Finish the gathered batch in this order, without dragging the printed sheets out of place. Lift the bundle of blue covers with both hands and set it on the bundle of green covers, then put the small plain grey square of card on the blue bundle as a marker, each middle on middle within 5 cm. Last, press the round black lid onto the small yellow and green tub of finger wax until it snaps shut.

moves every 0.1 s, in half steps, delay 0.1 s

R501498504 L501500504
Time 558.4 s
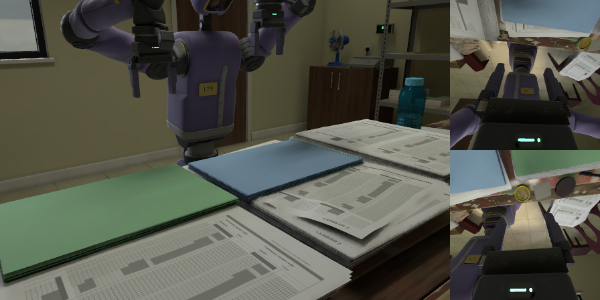C517 R464523431500600500418500443068e418489462 L526506478500600500418500443068e554470525

R506504500497502497500 L506508500496500501500
R516512496493506492500 L513520495493500503500
R528520489488512485500e500516494 L524534491489502504500
R540528482483518479500e501522491 L535548484485502506500
R546534480482520475500e498520494 L540556480482502509500
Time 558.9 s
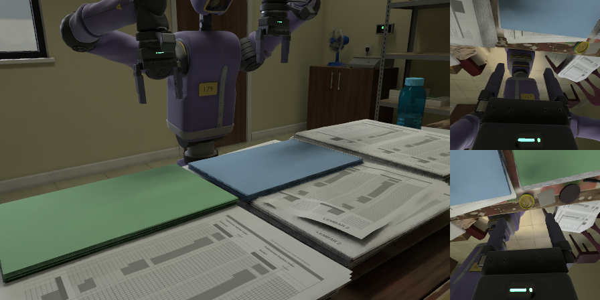C517 R470528428510599491413504450068e418492461 L531514475497600492417493444068e560475527

R545534478479520474500e499516496 L539558478482502509500
R545534478479520474500 L540558480481504507500
R545534478479520474500 L540558480479504508500
R544532476479522474500 L540556480479502508500
R544532476479522474500 L541556480481502507500
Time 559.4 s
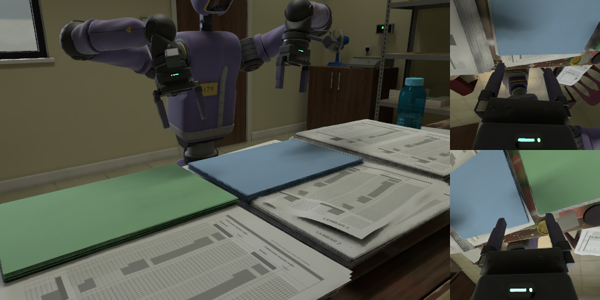C517 R483538421529591470408518466068e418496460 L542530468489596475417477449068e569487532

R543532479479520474500 L541556480481502507500
R543532479479520474500 L540556480481502507500
R543532479479520474500 L540556480479502508500e516542513
R543532479479520474500 L541556480479502508500e513540510
R538526483482516477500 L536548482483500507500
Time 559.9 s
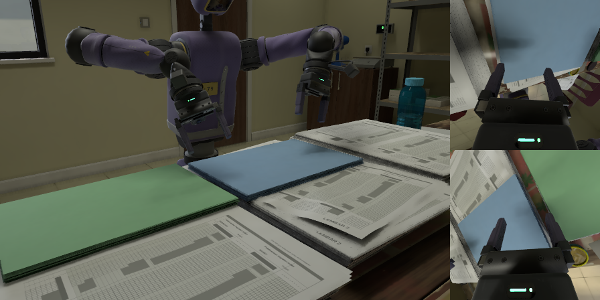C517 R495548415541575447409535479068e423500456 L553547462481589459418462457068e574499537

R530518488486512482500 L527536487487500505500
R517510493491508488500 L515520494
R506504500 L506508500496500500500
hold
L499498503500500500500
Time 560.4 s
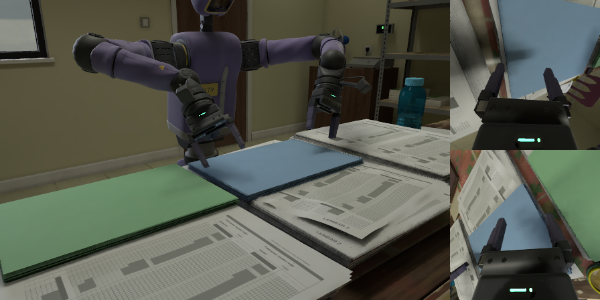C517 R499551413544567440411542483068e426502454 L558552460479586453419458459068e575503538

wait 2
R499498503
hold
R497496503 L498496505
hold
L497498503
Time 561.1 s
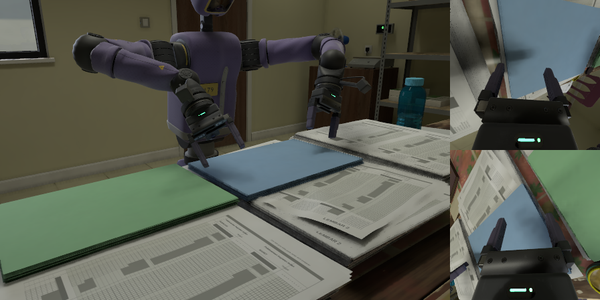C517 R499550413544567440411542482068e425502454 L557552460479586453419458459068e575503538

hold
hold
R502516506 L496518501
R504534505498500501500 L494534500
R503538503 L496536500
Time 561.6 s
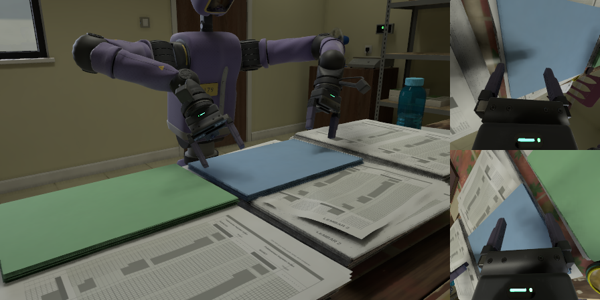C517 R499553413544567440411542482068e427504453 L557555460479586453419458459068e575505537

R502528506 L496528500
R505514509 L493516498
R511504511 L488504496
R513498510 L488498496
R510498509 L490498497
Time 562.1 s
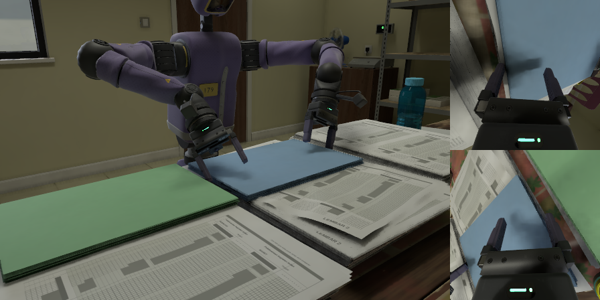C517 R501558414543567439411541482068e429506452 L555560458479586453419458459068e575506535

R507498508 L490498497
R508496510 L488496496
R511484511 L488484496
R511468511 L489468498
R509448512 L489450498
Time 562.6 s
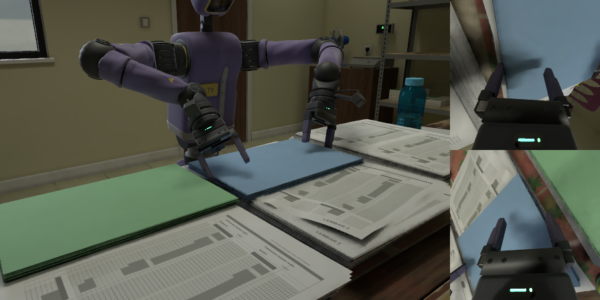C517 R502556414542567439410540482068e429504452 L555557458481587455419460458068e574505535

R507434512502500495500 L488434496497504503500
R502422516502506495500 L492422490497510503500
R499416520502512495500e504462505 L496418484496516506500
R499428520500512496500 L495428482496516506500
R503446518500510496500 L492446486495514504500
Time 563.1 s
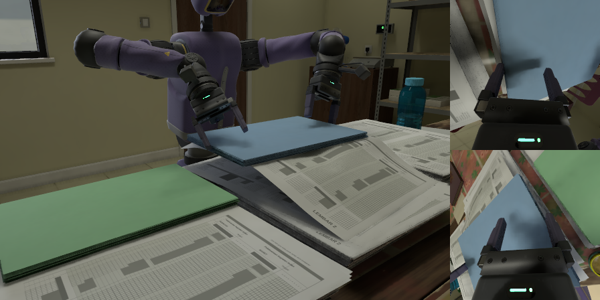C517 R500539416538567436409540488068e427497454 L556540456478587456416460463068e573498533

R505470513 L490470491
R508486510
hold
hold
hold
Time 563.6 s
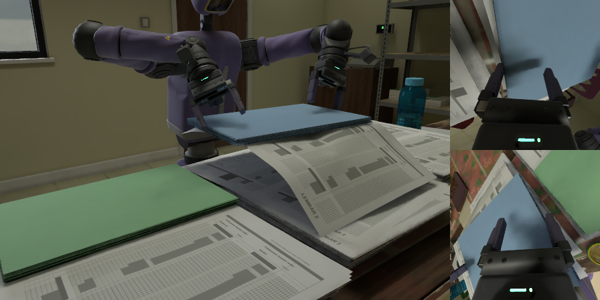C517 R499534417535567435409540492068e426496455 L557535455477587457415460466068e572497532

hold
hold
hold
hold
hold
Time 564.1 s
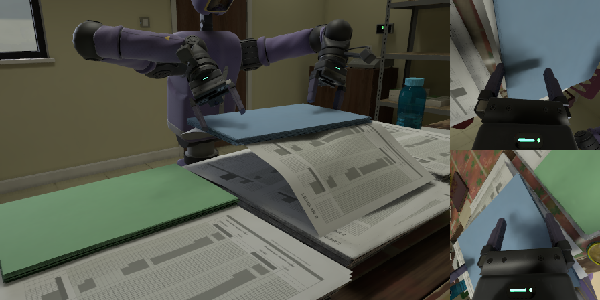C517 R499534417535567434409540492068e426496455 L557535455477587457415460466068e572497532

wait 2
R513510506502496495500 L486510501496500506500
R516528502503490497500 L483528507496494506500
R519544499503486497500 L480546510497490503500
R518550497502486495500 L478550511497490503500
R514532503502490495500 L481532507496494506500
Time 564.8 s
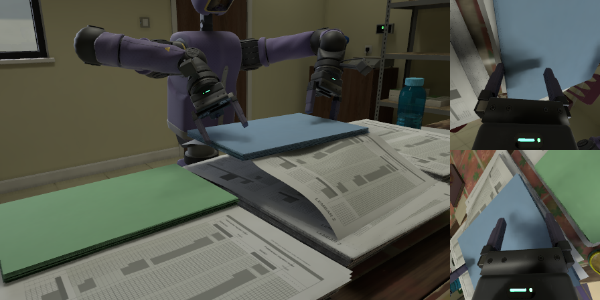C517 R501543415540567438410540485068e427500454 L555545457481587455418460459068e574500535

R510504509 L486504501e499504492
R504464516500504496500e507498497 L491464493497508503500e492488486
R500434522500510496500e503474503 L495434487497516503500e487482477
R498432522503512497500e508464503 L494434485496516506500
R503446518503510497500e507474502 L493446488496512506500
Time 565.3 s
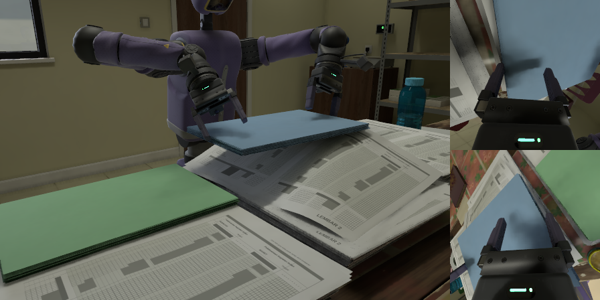C517 R499534417536567435409540491068e426496455 L556535456477587456416460464068e573496533

R507468512 L490468491495508504500
R508486510
L486494497
hold
hold
R499496503 L477494492496504506500
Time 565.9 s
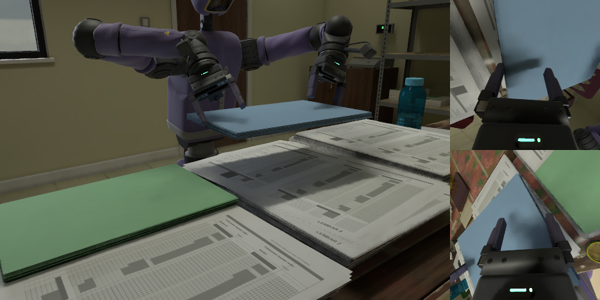C517 R499531417535567435409540492068e426495455 L557533455477587457415460466068e572495533

R487496494 L466496483
R469500482502498495500 L447500473495502508500
R454506471502496495500 L431506467492502512500
R444514462500494496500 L418510461492502514500
R441516459500494496500 L413512459492502514500
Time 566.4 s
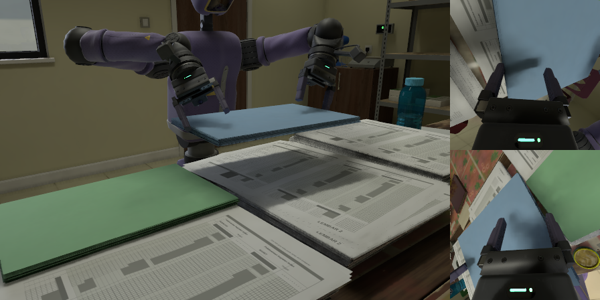C517 R488534409537567436409540490068e417500459 L545535448473585454417455467068e569496525

R439516459502494495500 L411514459491500514500
R439516459 L412516461491500514500
R441516459501496497500 L412514461490502513500e461512449
R441516459501494497500 L411514459490502513500
R441516459500494496500 L411514459491500514500
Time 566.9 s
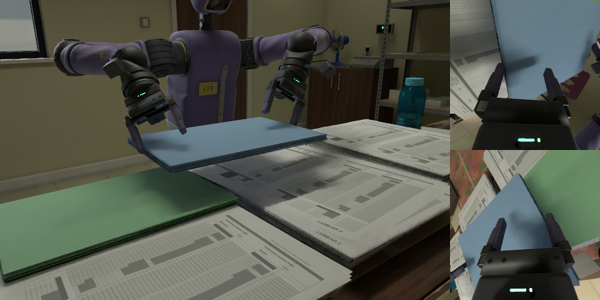C517 R469540394540567438410540485068e410505464 L524540436467580449421447468068e560498513

R440516457500494496500 L412514461492500514500
R440514457500494496500 L412512461491500514500
R441514459501496497500 L412514461490500513500
R442514460501496497500 L415512462490500513500
R444510462 L417510464490502513500
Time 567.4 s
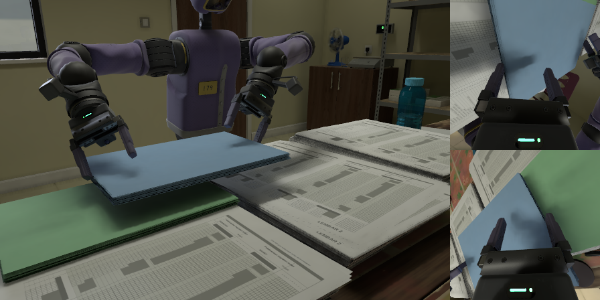C517 R450546380543567440411540481068e412506463 L504545425463575445426440469068e547503502

R451506468501498497500 L425504467492502512500
R460504475 L435502471493502509500
R475510486 L452510480
R490516495500500496500 L466518490
R501516502 L474518495
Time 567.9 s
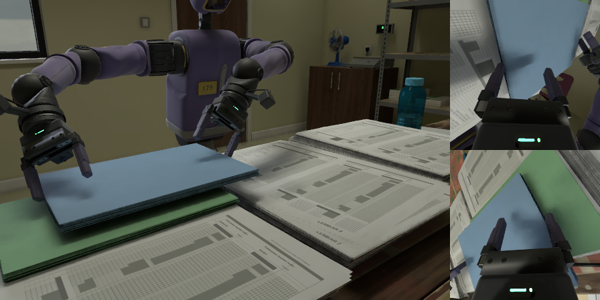C517 R438550372544567440411540480068e420509457 L492550417460572443428437471068e533509496

R504512505 L480512499
R504504505 L490504506
R502498506 L497498510496502506500
R499494503 L502496510
R494488502e532510488 L504488511
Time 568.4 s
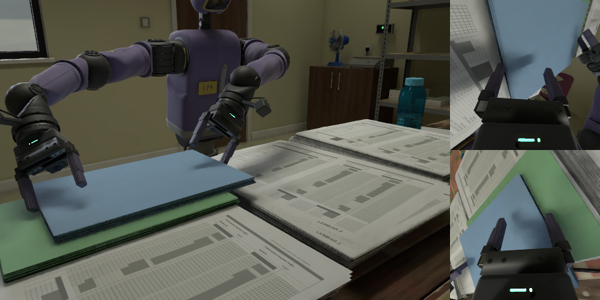C517 R437552370545567441411542480068e426512453 L491552417458571443429435472068e533510496

R498474507 L506472510
R504460511 L506460510
R518464523501500502500 L516466519e517476506
R533476535 L533478530
R544484547505504502500 L546482542500498496500
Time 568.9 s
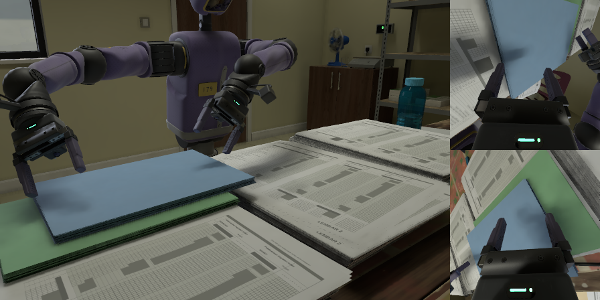C517 R441545373544568441411541481068e419507457 L496544422458570442429435472068e540504499

R551494564515508505500 L557482559503494486500
R553500576521508509500 L564482572507492480500
R551504581524510512500 L566484577508492477500
R549508582527512513500 L566486577508492476500
R548508580528512513500 L566486577510492475500
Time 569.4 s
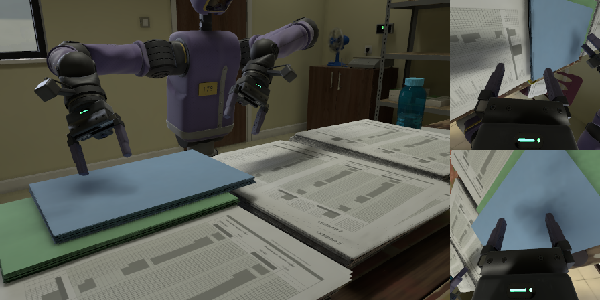C517 R453546391533581451407535496068e410506464 L512540439475579444422449464068e555490511

R548508580528512513500 L568484576510490475500
R548508580528512513500 L568484576508490476500e525458553
R548508580528512513500 L566484577508490476500
R548508580528510513500 L566484575510490475500
R549506582528510513500 L568484575510490475500
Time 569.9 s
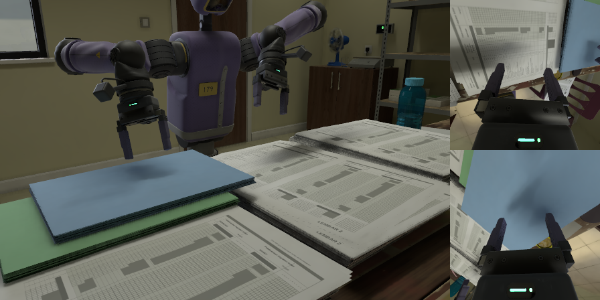C517 R466548412518594470404523514068e413503462 L529535459498586448416470454068e563480527

R549506582528512513500 L568484576510490475500
R549506582528512513500 L568482576510490475500
R549506582528512513500 L568482576510490475500e514486563
R547506578526510511500 L565484573508492477500e509490563
R541506568523508510500 L555484564507492480500e510500554
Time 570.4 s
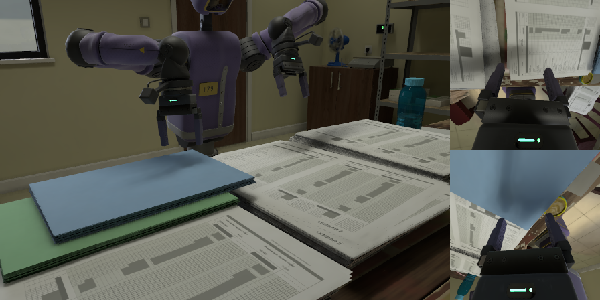C517 R479550433504600491404506529068e424499455 L547531480521587456416492446068e568476546

R528504551518506508500 L540488547507494484500e507504536
R515500527510504505500 L519494522
L505498507
R499500503 L501500502501498497500
hold
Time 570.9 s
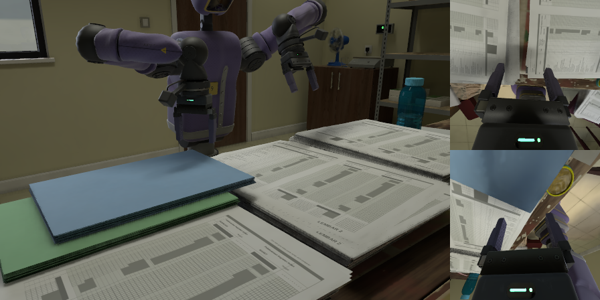C517 R483550440499600499405500532068e428497453 L552530486528587459418500443068e569476552

hold
L499498503
R499500503
R499510498
R500522494
R498526488
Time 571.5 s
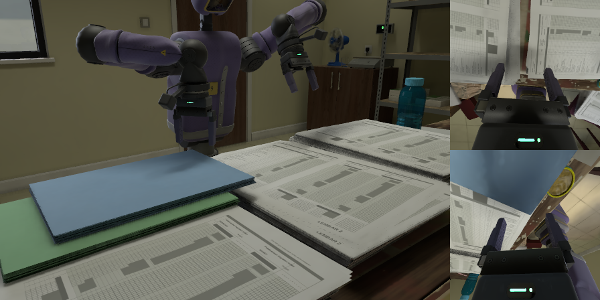C517 R483553439499600500405500532068e429498453 L552530486529587459418500443068e568476551

R494524485501502497500e507502497
R487516477e504500499
R481504467e500502500
R475498458e503508497
R473498453e505508496
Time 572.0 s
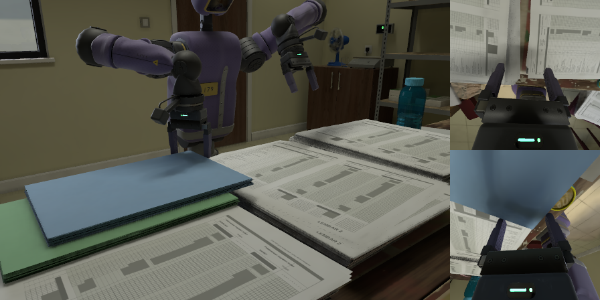C517 R479557430501600501406500533068e428500453 L553530486529587459418500443068e568476551

R474500454
R475498458498500501500
R481498467
R488498479
R492498490
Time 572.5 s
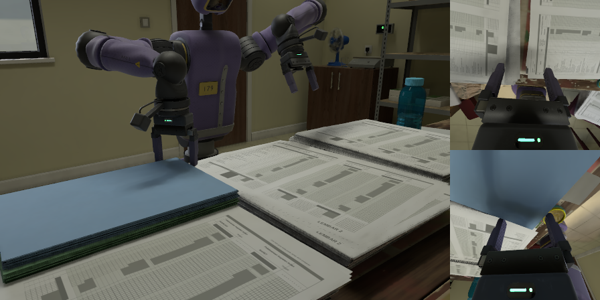C517 R474557420501600500405500533068e428501453 L552530486529587459418500443068e568476551

hold
R499498503
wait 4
R501498504
hold
hold
R501486508
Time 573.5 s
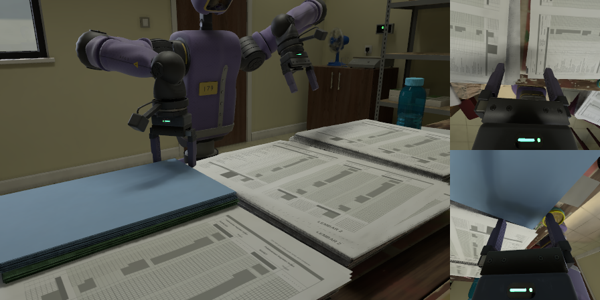C517 R473557419500600500406500533068e428501453 L552530486529587459418500443068e568476551

R501474514
R488470524500508500500
R471474531500518500500
R450484530500526500500
R433494532500532500500
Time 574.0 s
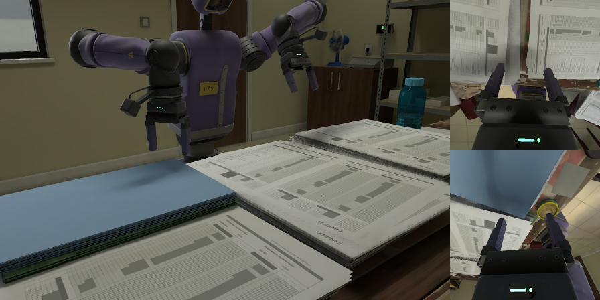C517 R465551426501600500411501547068e420500457 L552530486529587459418500443068e568476551

R427498533503536501500
R429500532503536501500
R435512527501530502500
R446528521501522502500
R460552513501512502500
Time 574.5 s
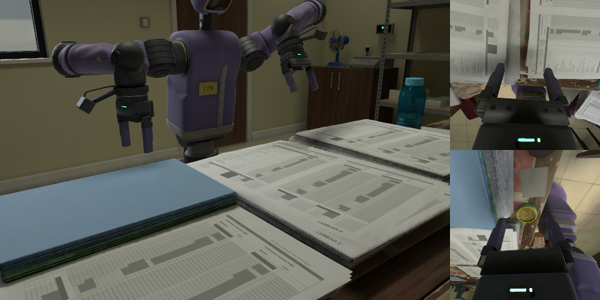C517 R448555432500600500427500568068e406507468 L552530486529587459418500443068e568476551

R472568506500504500500
R482560503
R488542502
R493522505
hold
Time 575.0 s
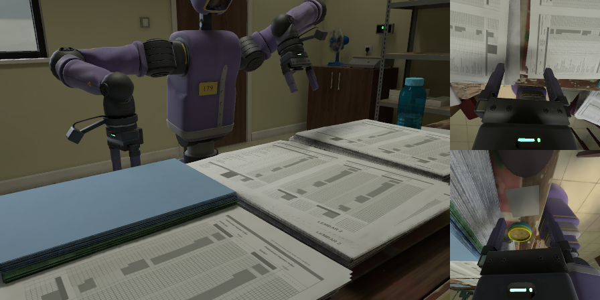C517 R444568432500600500427500569068e404510470 L552530486529587459418500443068e568476551

hold
hold
hold
R499514498
R498530494
R499534496
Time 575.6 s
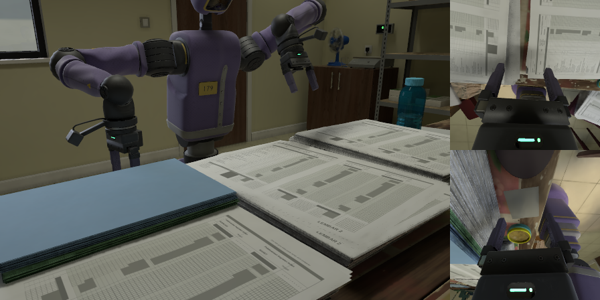C517 R444570432500600500427500569068e405510469 L552530486529587459418500443068e568476551

R499532498
R500526500
R501518502
hold
hold
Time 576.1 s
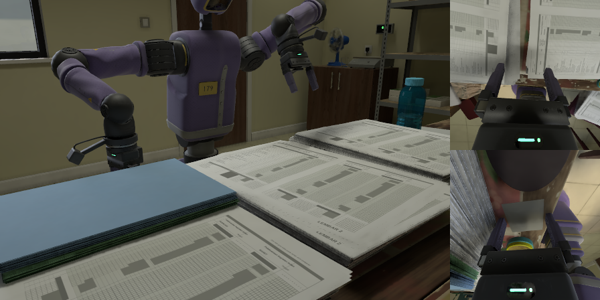C517 R444577431500600500427500569068e407510468 L552530486529587459418500443068e568476551

hold
R499502503500498500487
hold
R501502502500500500500
hold
R501502502
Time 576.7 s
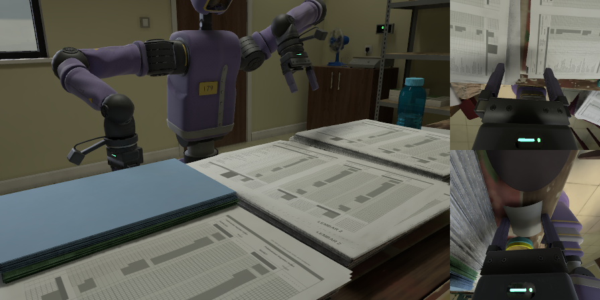C517 R444577431500600500427500568055e407510468 L552530486529587459418500443068e568476551

hold
R499496503
R499484503
R500462504
R500438504
R501422504
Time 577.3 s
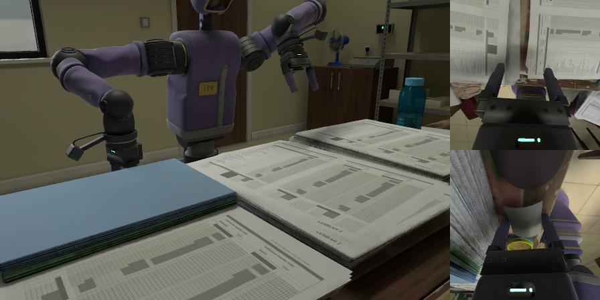C517 R444570431500600500427500568056e405510470 L552530485529587459418500443068e568476551

R501412502
R501414502
R501426504
R501450504
R499476503
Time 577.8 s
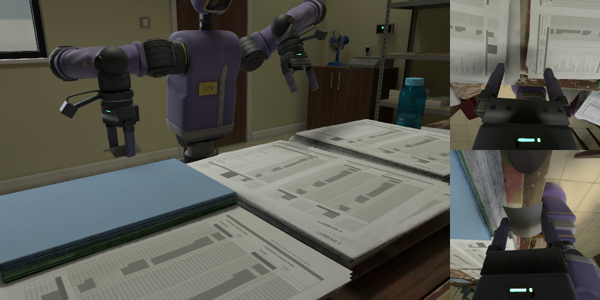C517 R444550431500600500427500568056e404508470 L552530486529587459418500443068e568476551

hold
hold
hold
R505498490496494501500
R507496474493484503500
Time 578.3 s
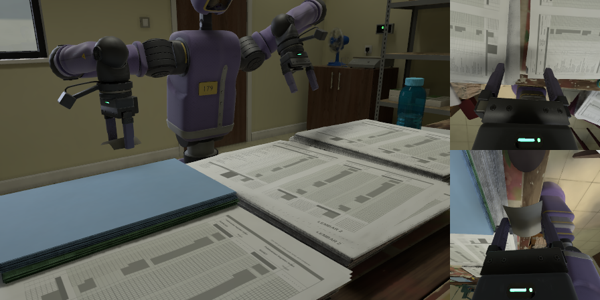C517 R444549429500600499426500567056e405508470 L552530486529587459418500443068e568476551

R511496457489476504500
R512496444485470506500
R513494439483468507500
R513492439483468507500
R515492438483468507500
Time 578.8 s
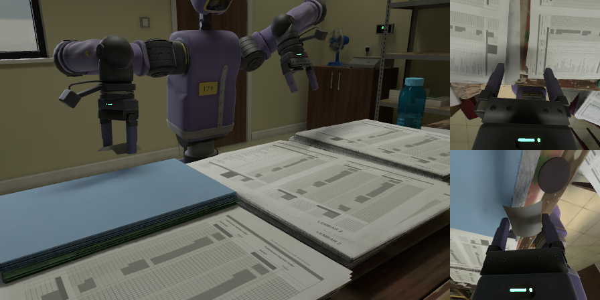C517 R448549414497599487410503544056e412505463 L552530485529587459418500443068e568476551

R515494438483468507500
R515494438481466507500e534484476 Le499502496
R515492438481466505500
R515490438481468505500
R515494440483468507500
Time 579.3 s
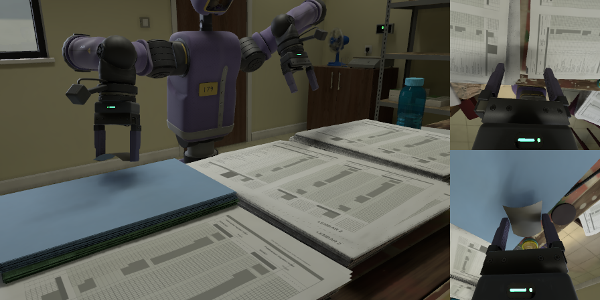C517 R452548396498596471401502514056e420502457 L552530486529587459418500443068e568476551

R514498441485472506500
R511504444489478504500
R506514455492488501500
R502522467
R502522482498498501500
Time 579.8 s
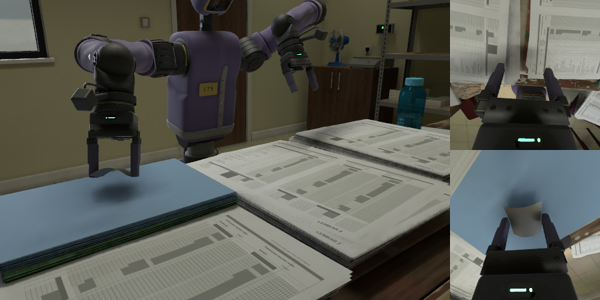C517 R455551382501593463400500498056e431503452 L552530485529587459418500443068e568476551

R500516494
R500506500
R500500504497500499513
hold
hold
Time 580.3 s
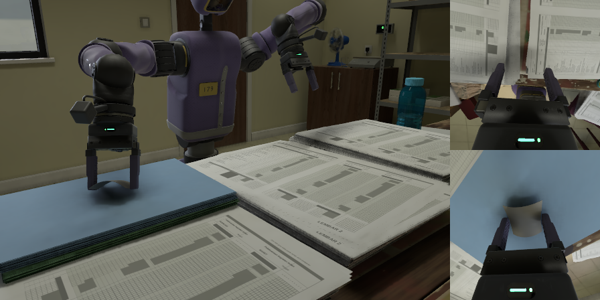C517 R455553381501593462400500497068e432505451 L552530486529587459418500443068e568476551

hold
R501498504
hold
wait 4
R500496506
hold
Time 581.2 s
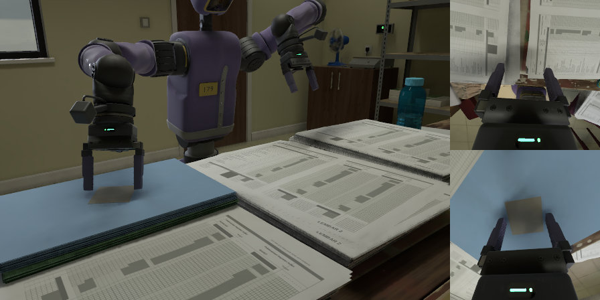C517 R455553381501593462400500497068e432505451 L552530485529587459418500443068e568476551

hold
hold
R501482508
R498466516501500502500
R485462534505492502500
R471468552512482504500
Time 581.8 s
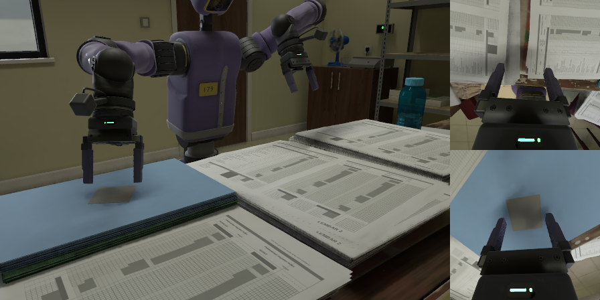C517 R454549383501593463400499496068e429502453 L552530485529587459418500443068e568476551

R455484571519474505500
R445500586522468507500
R439506590524464508500
R437506591526462507500
R439506592526462507500
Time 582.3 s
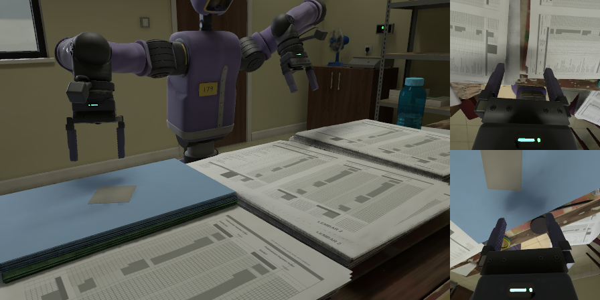C517 R440547403503598481405497468068e411505463 L552530486529587459418500443068e568476551

R440508590524466508500
R447522579522472507500
R457540562517478506500
R474560542510486505500
R486574525e492518514 Le501500497
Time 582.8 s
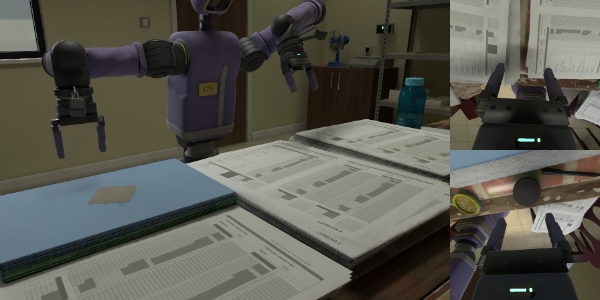C517 R426554422500600499417499444068e401510474 L552530486529587459418500443068e568476551

R491566516
R494544511
R497522508
R500506504
hold
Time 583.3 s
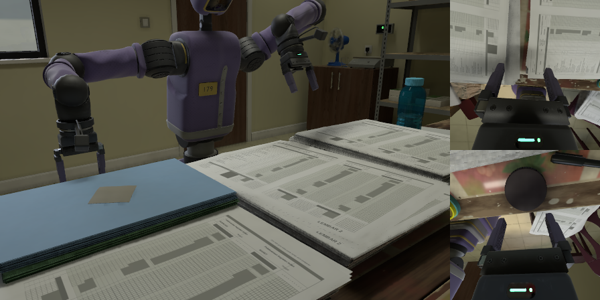C517 R424567425499600500418500443068e401512476 L552530486529587459418500443068e568476551

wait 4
R501498502
hold
R501498502
hold
hold
R498514501
R495530498
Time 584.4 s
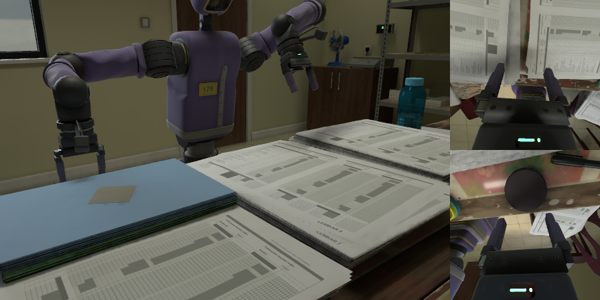C517 R424569424500600500418500443068e401512475 L552530486529587459418500443068e568476551

R497536497
R499534496
R501522497
R506510498
R504502499
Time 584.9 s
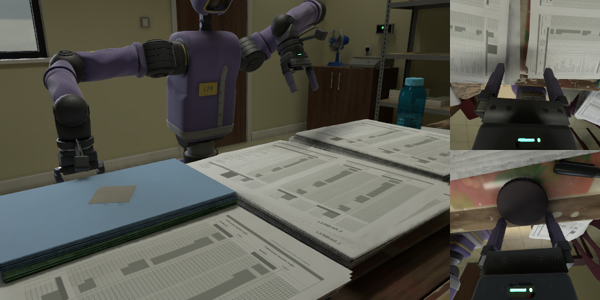C517 R424577423500600500418500443068e403512472 L552530486529587459418500443068e568476551

hold
hold
R501498504499500498495
hold
hold
R499498503500500500495
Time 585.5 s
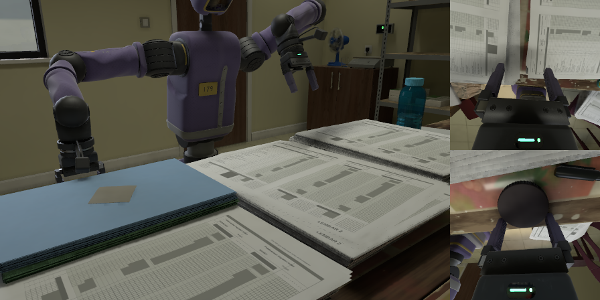C517 R424577422500600500418500443065e403512472 L552530486529587459418500443068e568476551

hold
hold
hold
hold
R501486504
R507472506
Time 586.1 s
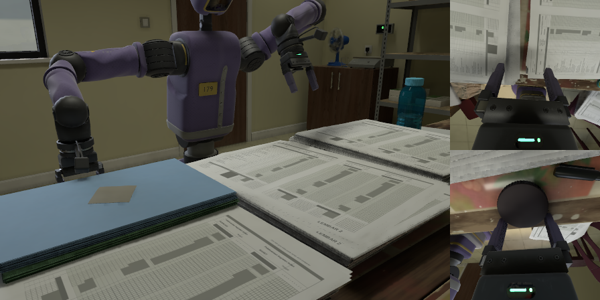C517 R424575422500600500418500443065e403512472 L552530485529587459418500443068e568476551

R521452515
R536436527
R551440538
R566454547
R577470554
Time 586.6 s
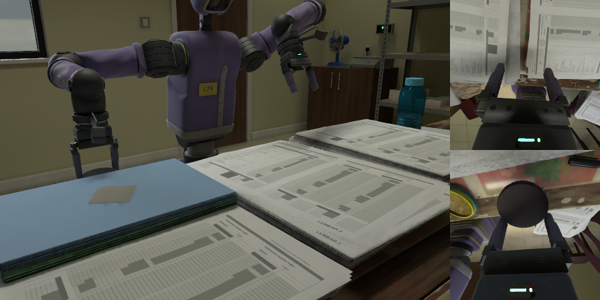C517 R435562430500600499418499443065e401512475 L552530486529587459418500443068e568476551

R583482558
R586488561
R583488560
R568490549
R549492537
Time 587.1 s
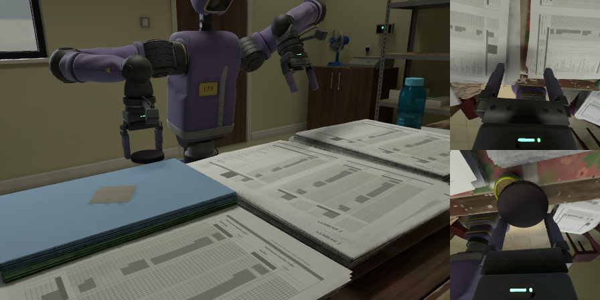C517 R456559445500600499418499443065e405509469 L552530486529587459418500443068e568476551

R526496522
hold
hold
R501498502
R501502502
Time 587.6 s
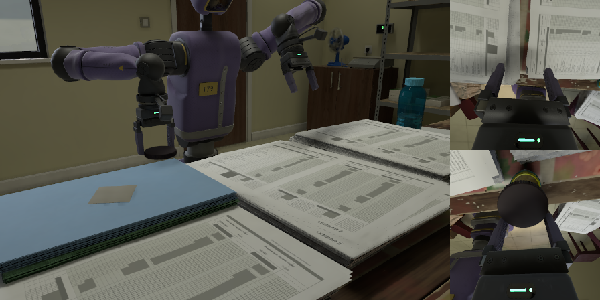C517 R459558447500600500418500443065e406508468 L552530486529587459418500443068e568476551

R500514500
R499528498
R497540499
R497546499
R497538499
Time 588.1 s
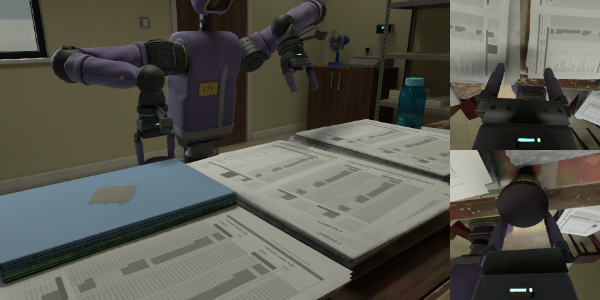C517 R459567446500600500418500443065e407509467 L552530486529587459418500443068e568476551

R498528501
R499518503
R501512502
R501510502
R501506502
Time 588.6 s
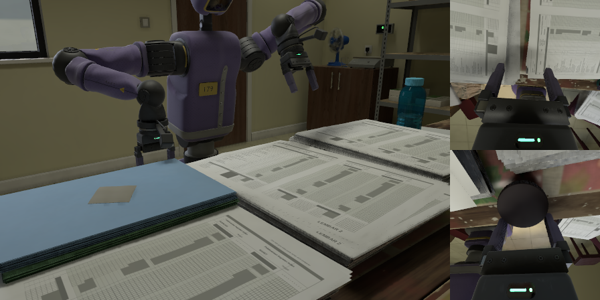C517 R458573446500600500418500443065e408510466 L552530486529587459418500443068e568476551

R501502502
R501500504500500500510
R500498504
R499498503
hold
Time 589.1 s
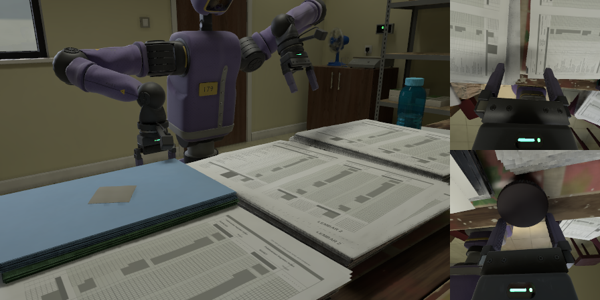C517 R458573446500600500418500443068e408510466 L552530486529587459418500443068e568476551

hold
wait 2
R497496508
R494490513
R497482508
R502476499500500500486
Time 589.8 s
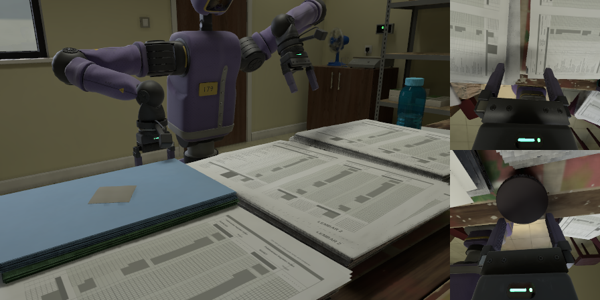C517 R458571447500600500418500443068e407510467 L552530486529587459418500443068e568476551

R508480493
R514488486499500503460
R514494482498500501460
R512496482500500500460
R508500488500500500463
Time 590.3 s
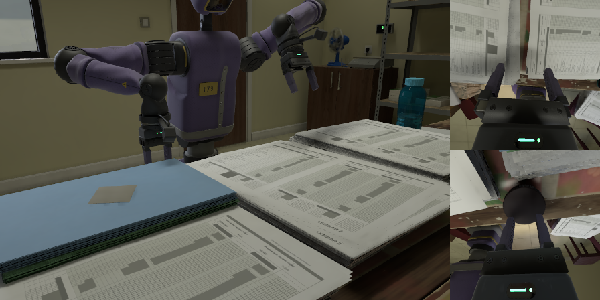C517 R461569443500600500418500443023e410509464 L552530485529587459418500443068e568476551

R507502491
R505504496e512494487
R502506499e509492490
R500508500
R501508502
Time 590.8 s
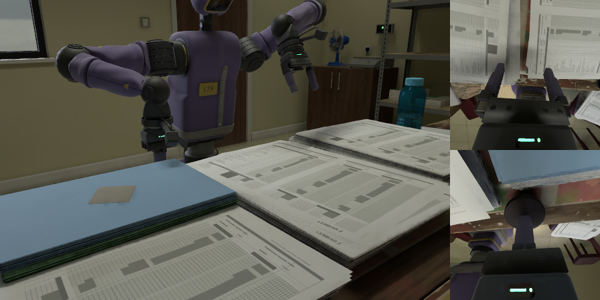C517 R462571441500600500418500443000e412508462 L552530486529587459418500443068e568476551

R501508502
R499508503
R499510503
R499514503
R499516503
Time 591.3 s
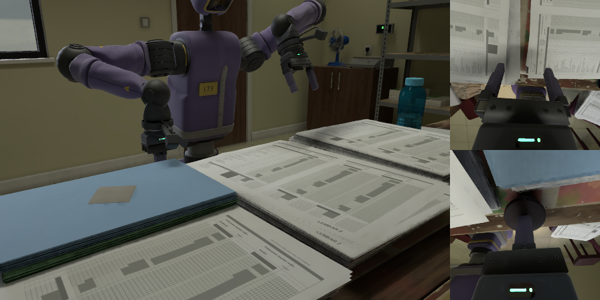C517 R462572441500600499418499443000e412508462 L552529486529587459418500443068e568476551

R499518503
hold
R499516503
R499508503
R499498503
R499480503
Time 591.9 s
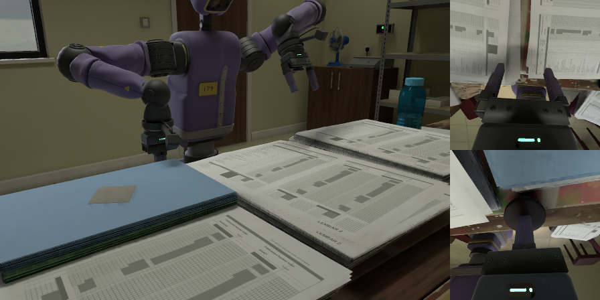C517 R462571441500600500418500443000e412508462 L553530486529587459418500443068e568476551

R500458504500500500521
R496434506
R491416505500500500540
R490406506500500500540
R489406504500500500540
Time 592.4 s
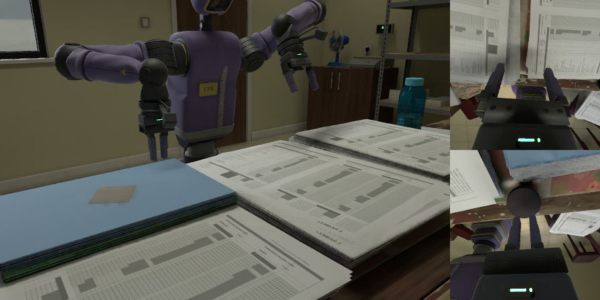C517 R460553441500600500418500443037e409506465 L552530486529587459418500443068e568476551

R489414504500500500532
R491430505
R495460504
R499486503
hold
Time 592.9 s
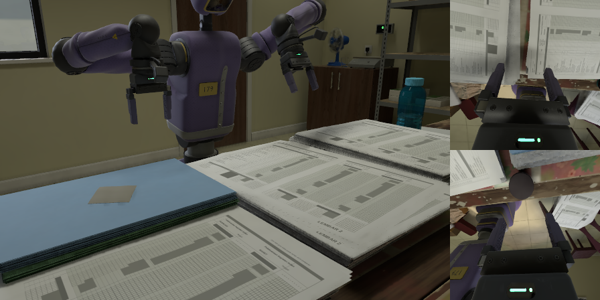C517 R458539442500600500418500443068e409504465 L552530486529587459418500443068e568476551

hold
hold
hold
hold
hold
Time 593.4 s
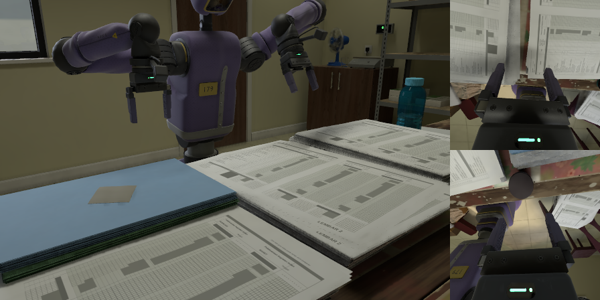C517 R458539442500600500418500443068e409504465 L552530486529587459418500443068e568476551

hold
hold
hold
hold
hold
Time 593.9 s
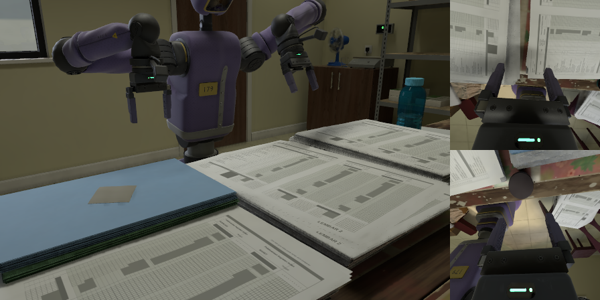C517 R458539442500600500418500443068e409504465 L552530486529587459418500443068e568476551

done
